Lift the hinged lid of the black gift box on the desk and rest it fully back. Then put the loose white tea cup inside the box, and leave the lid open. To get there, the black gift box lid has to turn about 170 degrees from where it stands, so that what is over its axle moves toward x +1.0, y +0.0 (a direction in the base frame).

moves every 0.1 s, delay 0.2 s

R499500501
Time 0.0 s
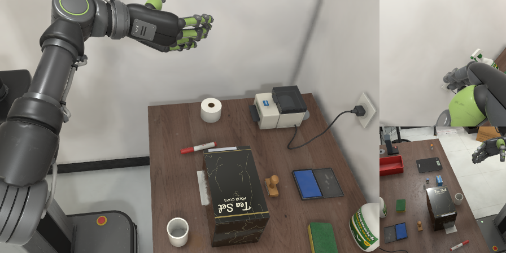C550 R497585394550514585580529448083t516498613i525600610m507602614r489602610l471598591e439598298

hold
Rr499492502l500498501
Rr498467499l501481506
Ri501500500r499447479l502457498
Rr500457457l503451476
Rr501480457l503469463
Rl501490472
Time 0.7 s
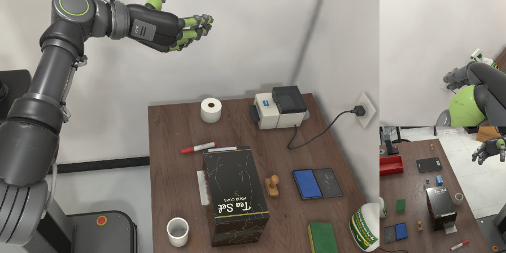C550 R497585394550514585580529448083t516498613i526600610m507602614r487555600l472564594e439598298

Rl500501488
Rr500500497l500500495
R503505501497500498500
R509515499493500496500r500500499
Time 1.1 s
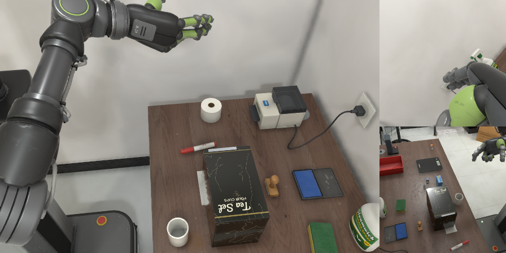C550 R497585394550514585580529448083t516498613i526600610m507602614r488546565l474544560e439598298

R515525498488499494500
R519532497485499493500
R518536495484499492500
R515537494483499492500
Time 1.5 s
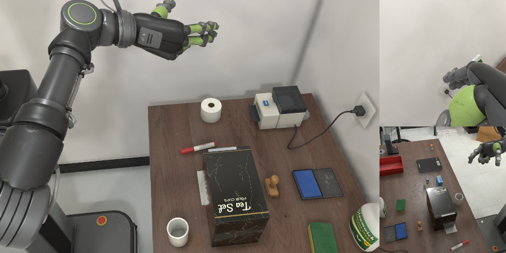C550 R502593393551522583582517446083t516498613i526600610m507602614r488546564l474544558e441600296

R511538492483499491500
R508537491483499491500
R506537490483499492500
R504537490483499492500
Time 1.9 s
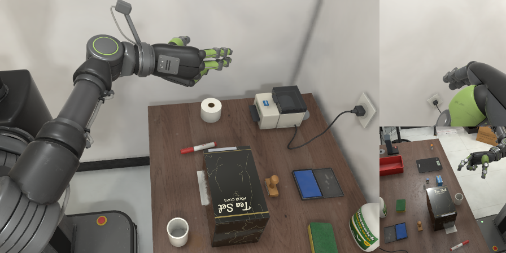C550 R509610389553535577584492446083t516498613i526600610m507602614r488546564l474544558e442604294

R502537490483499491500
R501537489483500491500
R501537488483500492500e503514493
R500537488483499492500
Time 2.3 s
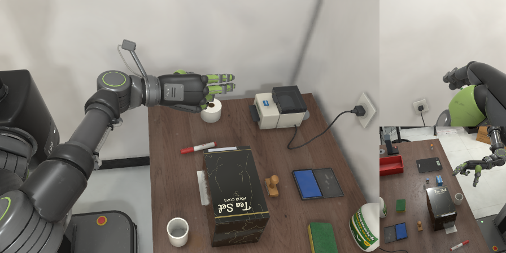C550 R511626384558546568582468452083t516498613i526600610m507602614r488546564l474544558e442609291

R500539487483499492500
R498537487483499491500
R497537487483499491500
R497538487483499492500
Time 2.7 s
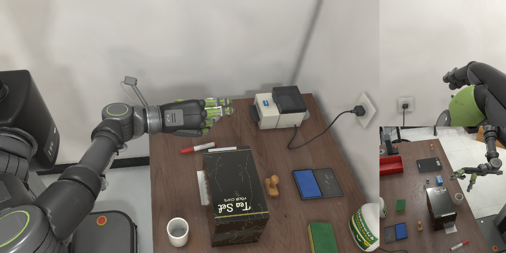C550 R511643378563554555577447464083t516498613i526600610m507602614r488546564l474544558e443615288

R497538487483499492500
R497538487483499491500
R497538487483499491500
R496538487483499492500
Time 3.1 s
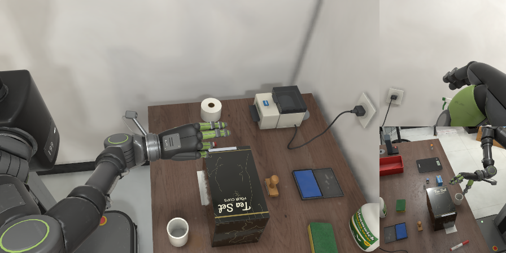C550 R510660371570558542569430481083t516498613i526600610m507602614r488546564l474544558e445619288

R496537487483499492500e510513506
R496537487483499492500
R498532489486500493500
R498526491489500494500
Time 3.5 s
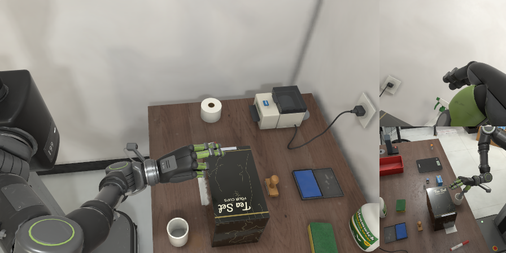C550 R509676364577557529559419502083t516498613i526600610m507602614r488546564l474544558e450624290

R499516495493500496500
R499506498497500499500
hold
R499499501
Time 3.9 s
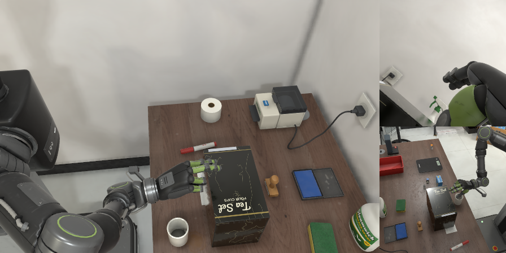C550 R509686361581554521553416513083t516498613i526600610m507602614r488546564l474544558e453627293

hold
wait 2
R500499502
hold
hold
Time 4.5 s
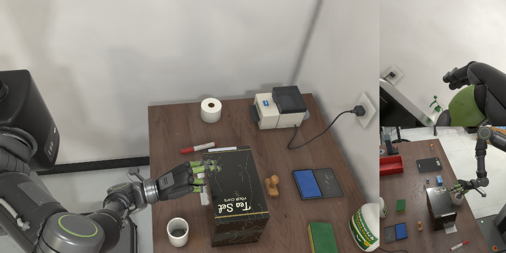C550 R509686361581555521553416513083t516498613i526600610m507602614r488546564l474544558e453627293

R500499501
R505499503
R511500504
R514501504
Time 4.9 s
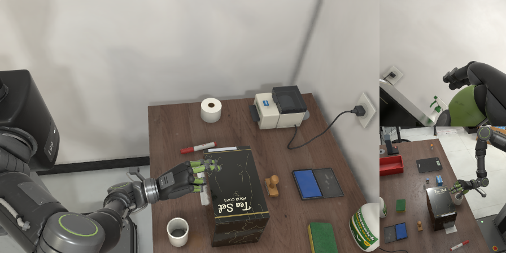C550 R510685361581555521553416513083t516498613i526600610m507602614r488546564l474544558e453626294

R513500504
R510499504
R509499502
R508499502
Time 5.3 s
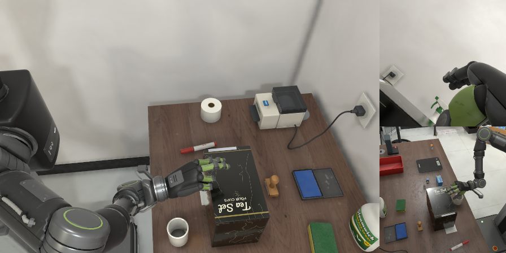C550 R515686363581555521553416513083t516498613i526600610m507602614r488546564l474544558e455627296

R507498502
R504497502
R502494501
R500492500
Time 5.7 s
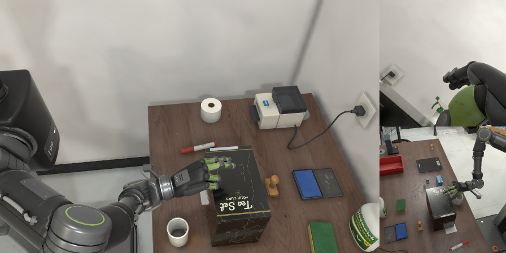C550 R518685363581555521553416514083t516497613i526600610m507602614r488546564l474544558e456626297

R500492500
R501492501t500503501
R503492502
R505490502
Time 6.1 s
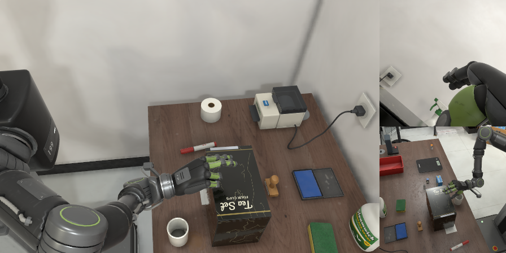C550 R519682363581555521553416513083t516496613i526600610m507602614r488546564l474544558e454624296

R507488501t500504501
R509487501
R511484502t500503500
R511480502
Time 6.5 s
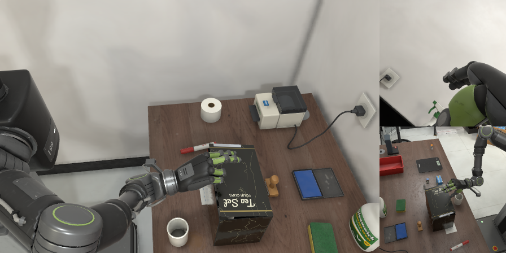C550 R522678363581555521553416513083t516499614i526600610m507602614r488546564l474544558e453622295

R513475502t500499500e493491496
R518472503499500501500e493490497
R524471503499501501500
R531472504500501501500
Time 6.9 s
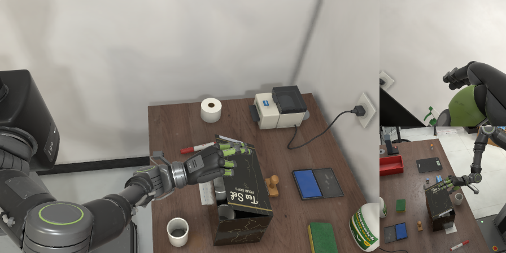C550 R528668364581555521554417514083t516498614i526600610m507602614r488546564l474544558e451618294

R537475505500501501500
R541481505499501501500
R543487505499501502500
R545496506
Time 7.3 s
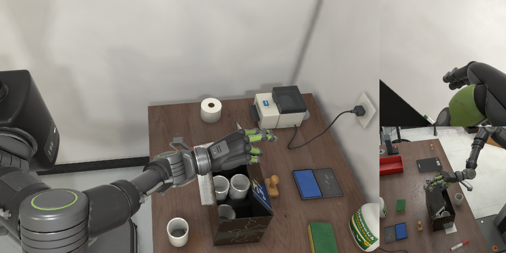C550 R544658365580557519555418514083t516498614i526600610m507602614r488546564l474544558e453613299

R544504506500500501500
R543513506500501501500
R540520506499501501500
R534529506499501501500
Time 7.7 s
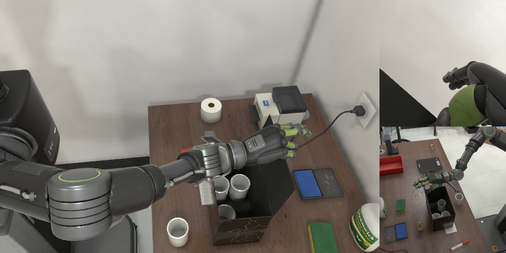C550 R563659368579559519558419513083t516498614i526600610m507602614r488546564l474544558e460617311

R527533505500501501500
R519533504500501501500
R512529503
R506523502
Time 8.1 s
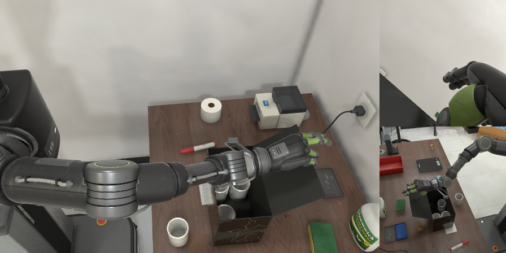C550 R576672370577561517560421513083t516498614i526600610m507602614r488546564l474544558e467629322

R503518501499500501500
R500509501
R499503501
Rt500499499
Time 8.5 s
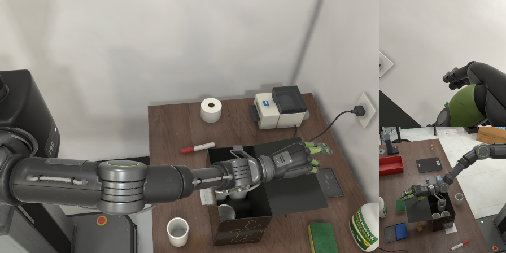C550 R579679370577562517560421514083t516499614i526600610m507602614r488546564l474544558e468635326

hold
hold
hold
R494489499501502501500t500502500i500499500m500498500e498491490
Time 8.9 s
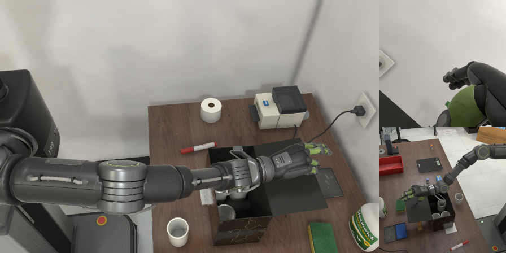C550 R579679370577562517560422514083t516498613i526600610m507602614r488546564l474544558e468636326

R487478497501503502500t500512501i499496501m500495501r500500499
R474473493502506505500t501527501i499490503m500488502r500500498l500500498
R463477490503509508500t502540496i499484504m500481501r500500497
R454487487504512511500t500492499i500501500m500501499r500500501l500500501
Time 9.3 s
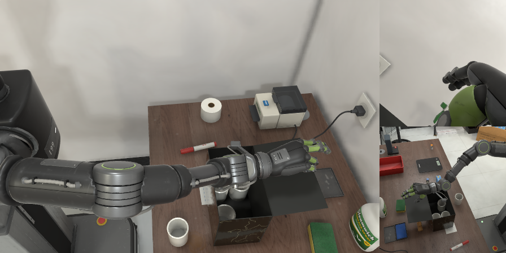C550 R573673368575565514564424509070t516510614i525596611m506597615r488546563l474544557e466627319

R450499486504513513500
R449506485504514513500
R450507485504514513500
R449507485504514514500e484486482
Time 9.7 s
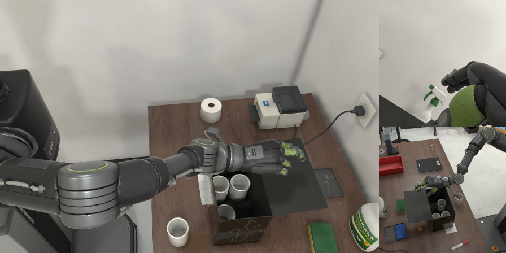C550 R553671362565576506576435491074t516506614i525596611m507596615r488546563l474544558e459613310

R449507485504514514500e485490481
R450507485504514513500
R450506485505514513500
R450507485505514513500
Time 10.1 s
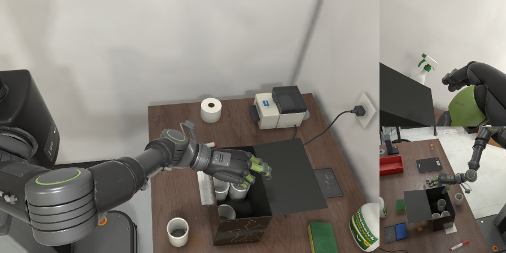C550 R531674354550587500583452471078t516502613i525596611m507597614r488546564l474544558e452609302

R449507485504514514500
R450508485504513514500
R452510485504514513500
R457518486504514513500
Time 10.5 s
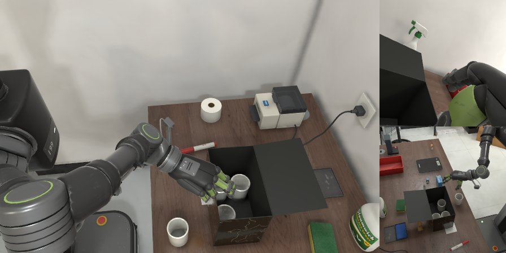C550 R509678347532595499583471452078t516502613i525596611m507597614r488546564l474544558e446607295

R462528488504514513500
R473539492504512512500e509514500
R484547495503510510500e517517507
R493551498502508508500e522518513
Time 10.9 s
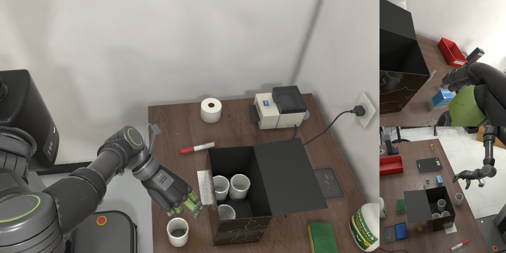C550 R493689342515599500576489436078t516502613i525596611m507597614r488546564l474544558e446610293

R498549500502507507500
R500540501502505505500
R500530501501504503500
R499516500
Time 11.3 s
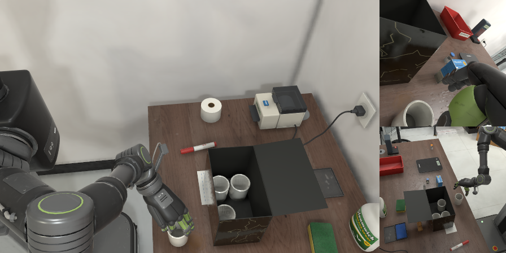C550 R491710341505600502569499428078t516502613i525596611m507597614r488546564l474544558e454618299

hold
R499499501
hold
R500501501
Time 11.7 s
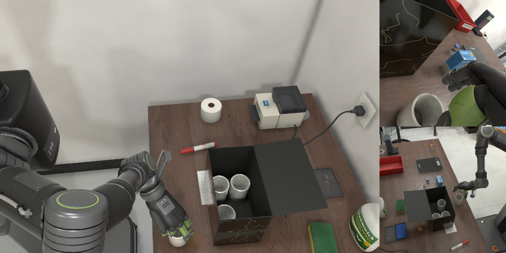C550 R491714341503600503568499426078t516502613i525596611m507597614r488546564l474544558e456620300

R500510501
R499520501
R499524501
R500521501
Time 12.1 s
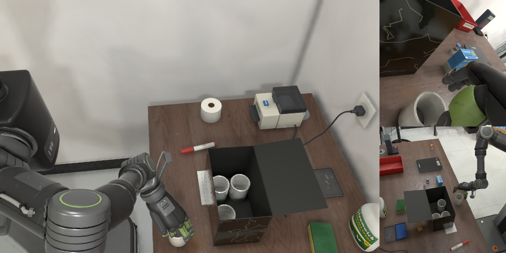C550 R491719341503600502568500427078t516502613i525596611m507597614r488546564l474544558e458622302

R499512501
R499503500501500500500
hold
R499499501500500500500
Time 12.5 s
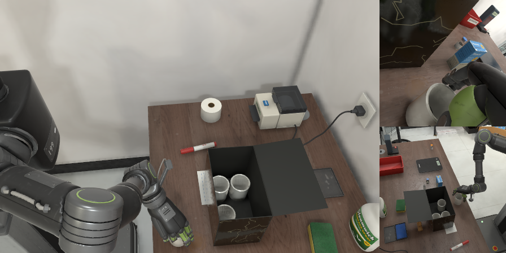C550 R491725341503600503568500427078t516502613i525596611m507597614r488546564l474544558e460625304

hold
hold
R500499501t500503500i500498501m500497500
Rt500505500i500496501m500495500
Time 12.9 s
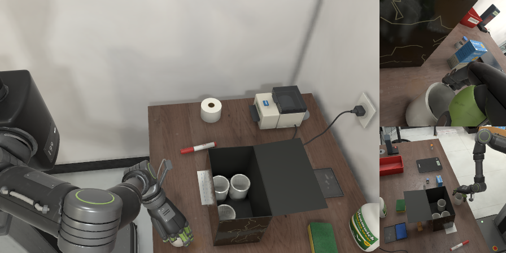C550 R491725341503600503568500427078t516502613i525596611m507597614r488546564l474544558e460625304

Rt500505500
Rt500505500m500495500
Rt500505500i500498501m500495500
Rt500505500m500495500
Rt500505500i500497501m500495500
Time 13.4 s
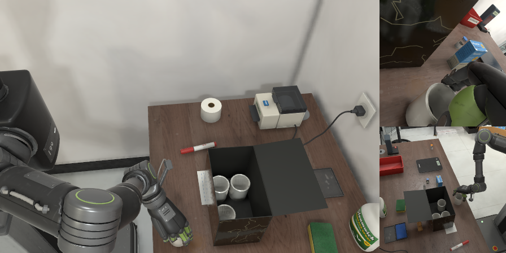C550 R491725341503600503568500427068t516508613i525593612m506591614r488546564l474544558e460625304

Rt500504500i500495501m500495500
Rt500504500i501500500m500495500
Rt500499500m501500500
Rt500508500i500497501m500497500r500500499l500500499
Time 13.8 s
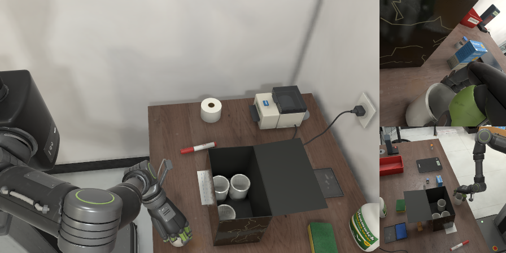C550 R491725341503600503568500427059t516512613i526589613m506585614r488546564l474544558e460625304

Rt501516498i499493501m500494499r500500498l500500498
R499497501t501522497i499491501m500490499l501500498
R499486501t502520497r500500498l501500498
R500473501t502521496i499490501m500488498r500500498l501500498
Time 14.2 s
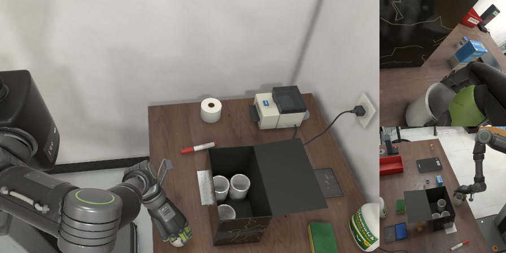C550 R491725341503600503568500427056t516514613i526588613m507585614r488546562l474544557e460625304

R502463501500501500500t502522496r500500498e487484486
R503456501500503500500r500500498l500500498
R504450502499504500500
R505447503499504500500t503522496m500490499r500500498l500500498
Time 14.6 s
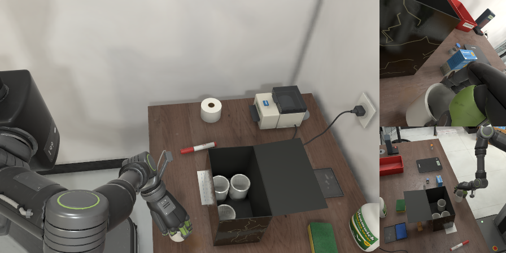C550 R492710341503600503566500425055t516514613i525587613m507584614r488546560l475544554e455618299

R506445503500504501500
R508446503500505501500
R517450505499507500500r500500498l500500499
R527456508499508500500
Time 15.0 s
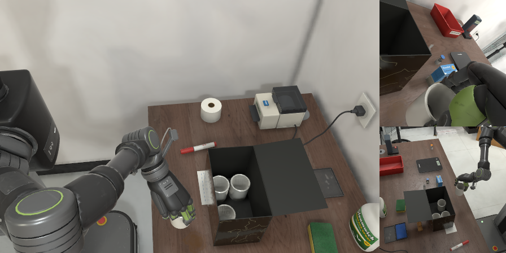C550 R495687342503600503561501421055t516514613i525586613m507583614r488546558l475544553e448610295

R538469512500509501500
R547483514500510501500
R552495514500510500500
R553501514499510500500
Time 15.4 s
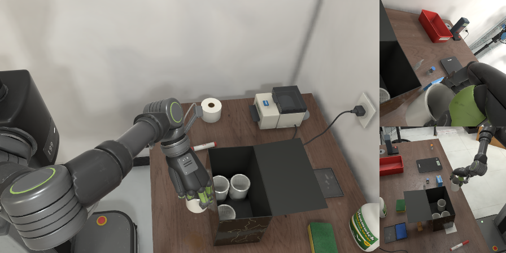C550 R510674346502600502550501413055t516514613i525586613m507583614r488546556l475544552e453606306

R552504514499509500500
R549504514500509499500
R541503511500508498500
R530502508500505498500
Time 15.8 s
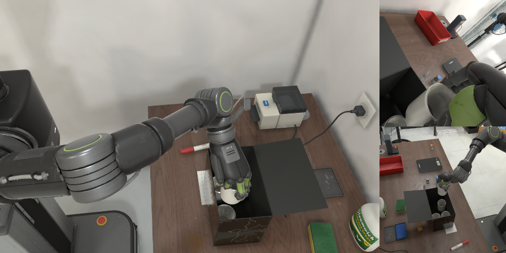C550 R532675352500600502537501407055t516514613i525586613m507583614r488546556l475544552e463613326

R516500504500503498500
hold
R500499500499500499500
R499499500
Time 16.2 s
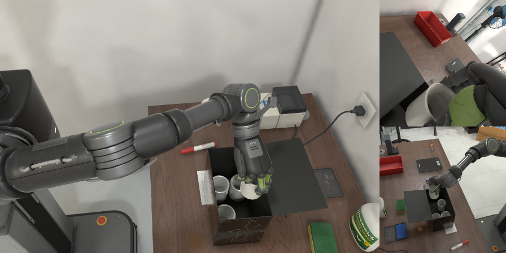C550 R541676355501600502531502405055t516514613i525586613m507583614r488546556l475544552e465620335

hold
R499499500500500499500
hold
R498505500
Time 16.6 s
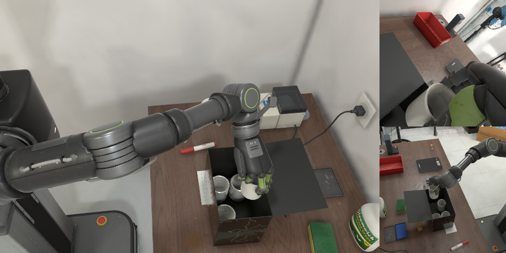C550 R541676355502600502532501405055t516514613i525586613m507583614r488546556l475544552e465620336

R498516500
R498529500
R500538500
R501542501
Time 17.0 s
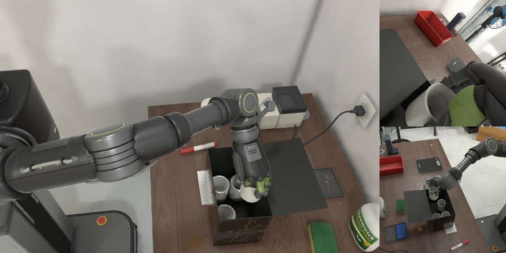C550 R541683354502600502532501405055t516514613i525586613m507583614r488546556l475544552e466622335

R501542501
R500540501
R499535501
R499531501
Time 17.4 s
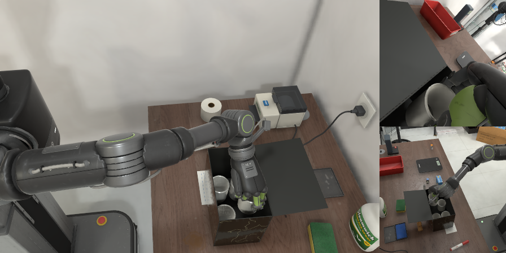C550 R541701354502600501532501405055t516514613i525586613m507583614r488546556l475544552e467632338

R499529500
R499527500500499500500
R498524500
R498519501
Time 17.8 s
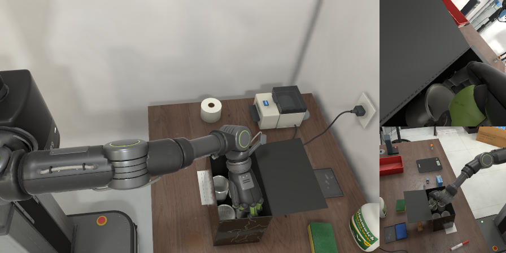C550 R541715354501600501532501405055t516514613i525586613m507583614r488546556l475544552e467641341

R498514501
R499511501
R499511500
R499508500
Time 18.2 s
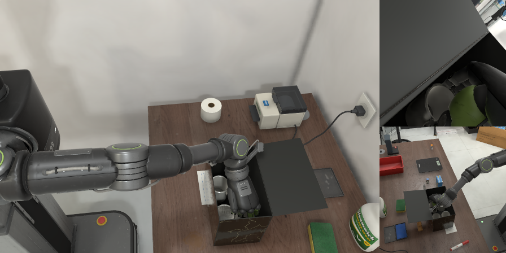C550 R541722354501600502532501405055t516514613i525586613m507583614r488546556l475544552e466647344

hold
hold
hold
Rt501512499i500496501m500495500
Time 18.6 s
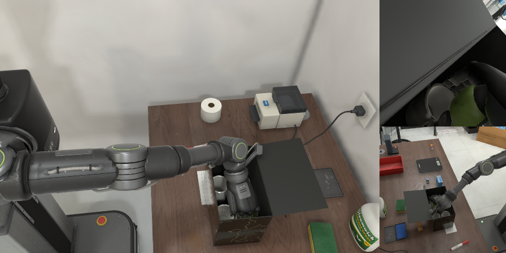C550 R541724354502600502532501405056t516513613i526587613m507584614r488546556l475544552e465649345

Rt501500500i500499500m500499500
Rt500499500i500501500m500501500
Rt500499500i500502500m500502500
Rt500499500i500503500m500503500
Rt500498500i500503499m500503500
Rt500495500i500506499m500508500r500500502l500500502
Rt500496500i500505499r500501504l500500503
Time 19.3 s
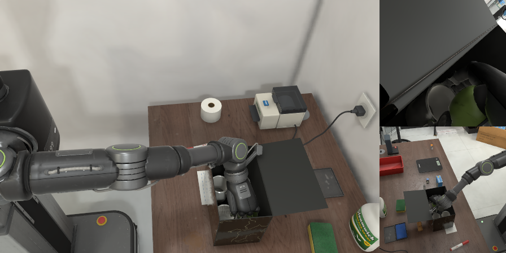C550 R541725354502600502533501405062t516510613i526589613m507586614r488546556l475544552e465649345

Ri500502500l500499503
Rr500500502l499501503
R499493500r500500502l500500502
R499482500r500500503l500500503
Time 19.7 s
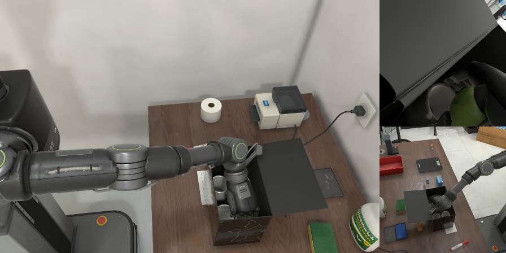C550 R541725354502600502532501405071t516506613i526593612m507593614r488547560l474543555e465649345

R500471501t500501500r500500503l500500502
R499465500
R498459501
R498454500
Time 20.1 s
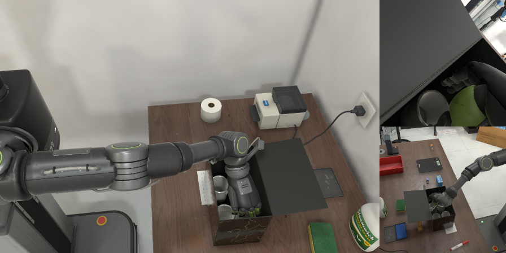C550 R541714354502600502533501405070t516507613i526593612m507593614r488546563l474544558e467640341

R498450500
R498449500
R496450501
R494450500
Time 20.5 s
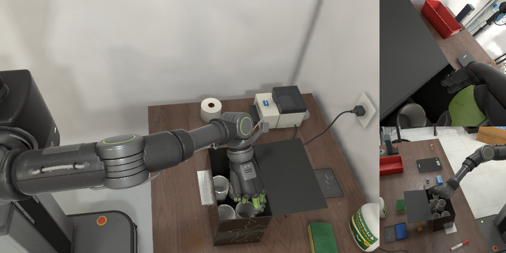C550 R541694354502600502533501405070t516507613i526593612m507593614r488546564l474544558e467627336

R487453499
R479456497
R476465497
R478475497
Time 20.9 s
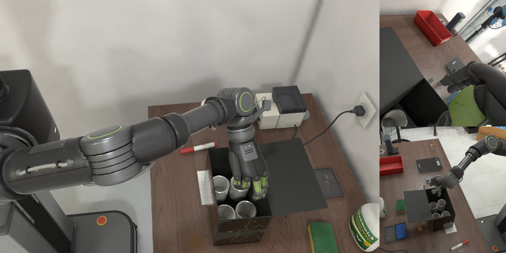C550 R536673354502600502533501405070t516507613i526593612m507593614r488546564l474544558e464615329

R485485498
R493493500
R498498501
hold
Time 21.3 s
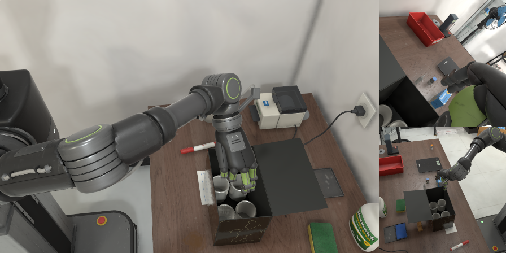C550 R529666352502600502533501405070t516507613i526593612m507593614r488546564l474544558e461610324

hold
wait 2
R498499500
hold
hold
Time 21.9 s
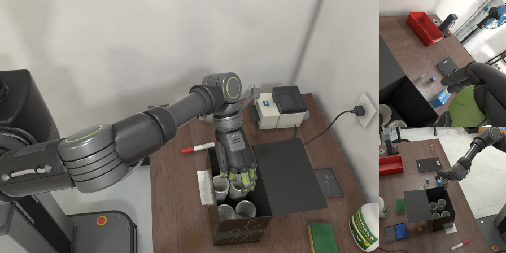C550 R529666352502600502533501405070t516507613i526593612m507593614r488546564l474544558e461610324

hold
hold
hold
hold
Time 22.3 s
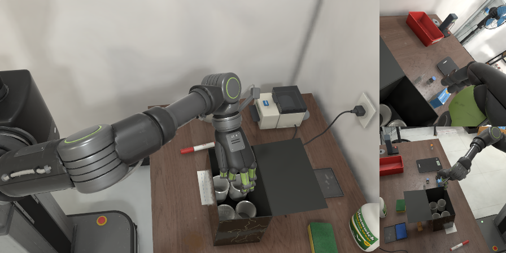C550 R529666352502600502532501405070t516507613i526593612m507593614r488546564l474544558e461610324

hold
hold
hold
hold
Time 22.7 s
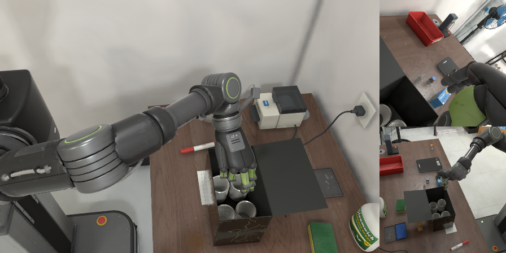C550 R529666352502600502532501405070t516507613i526593612m507593614r488546564l474544558e461610324

done
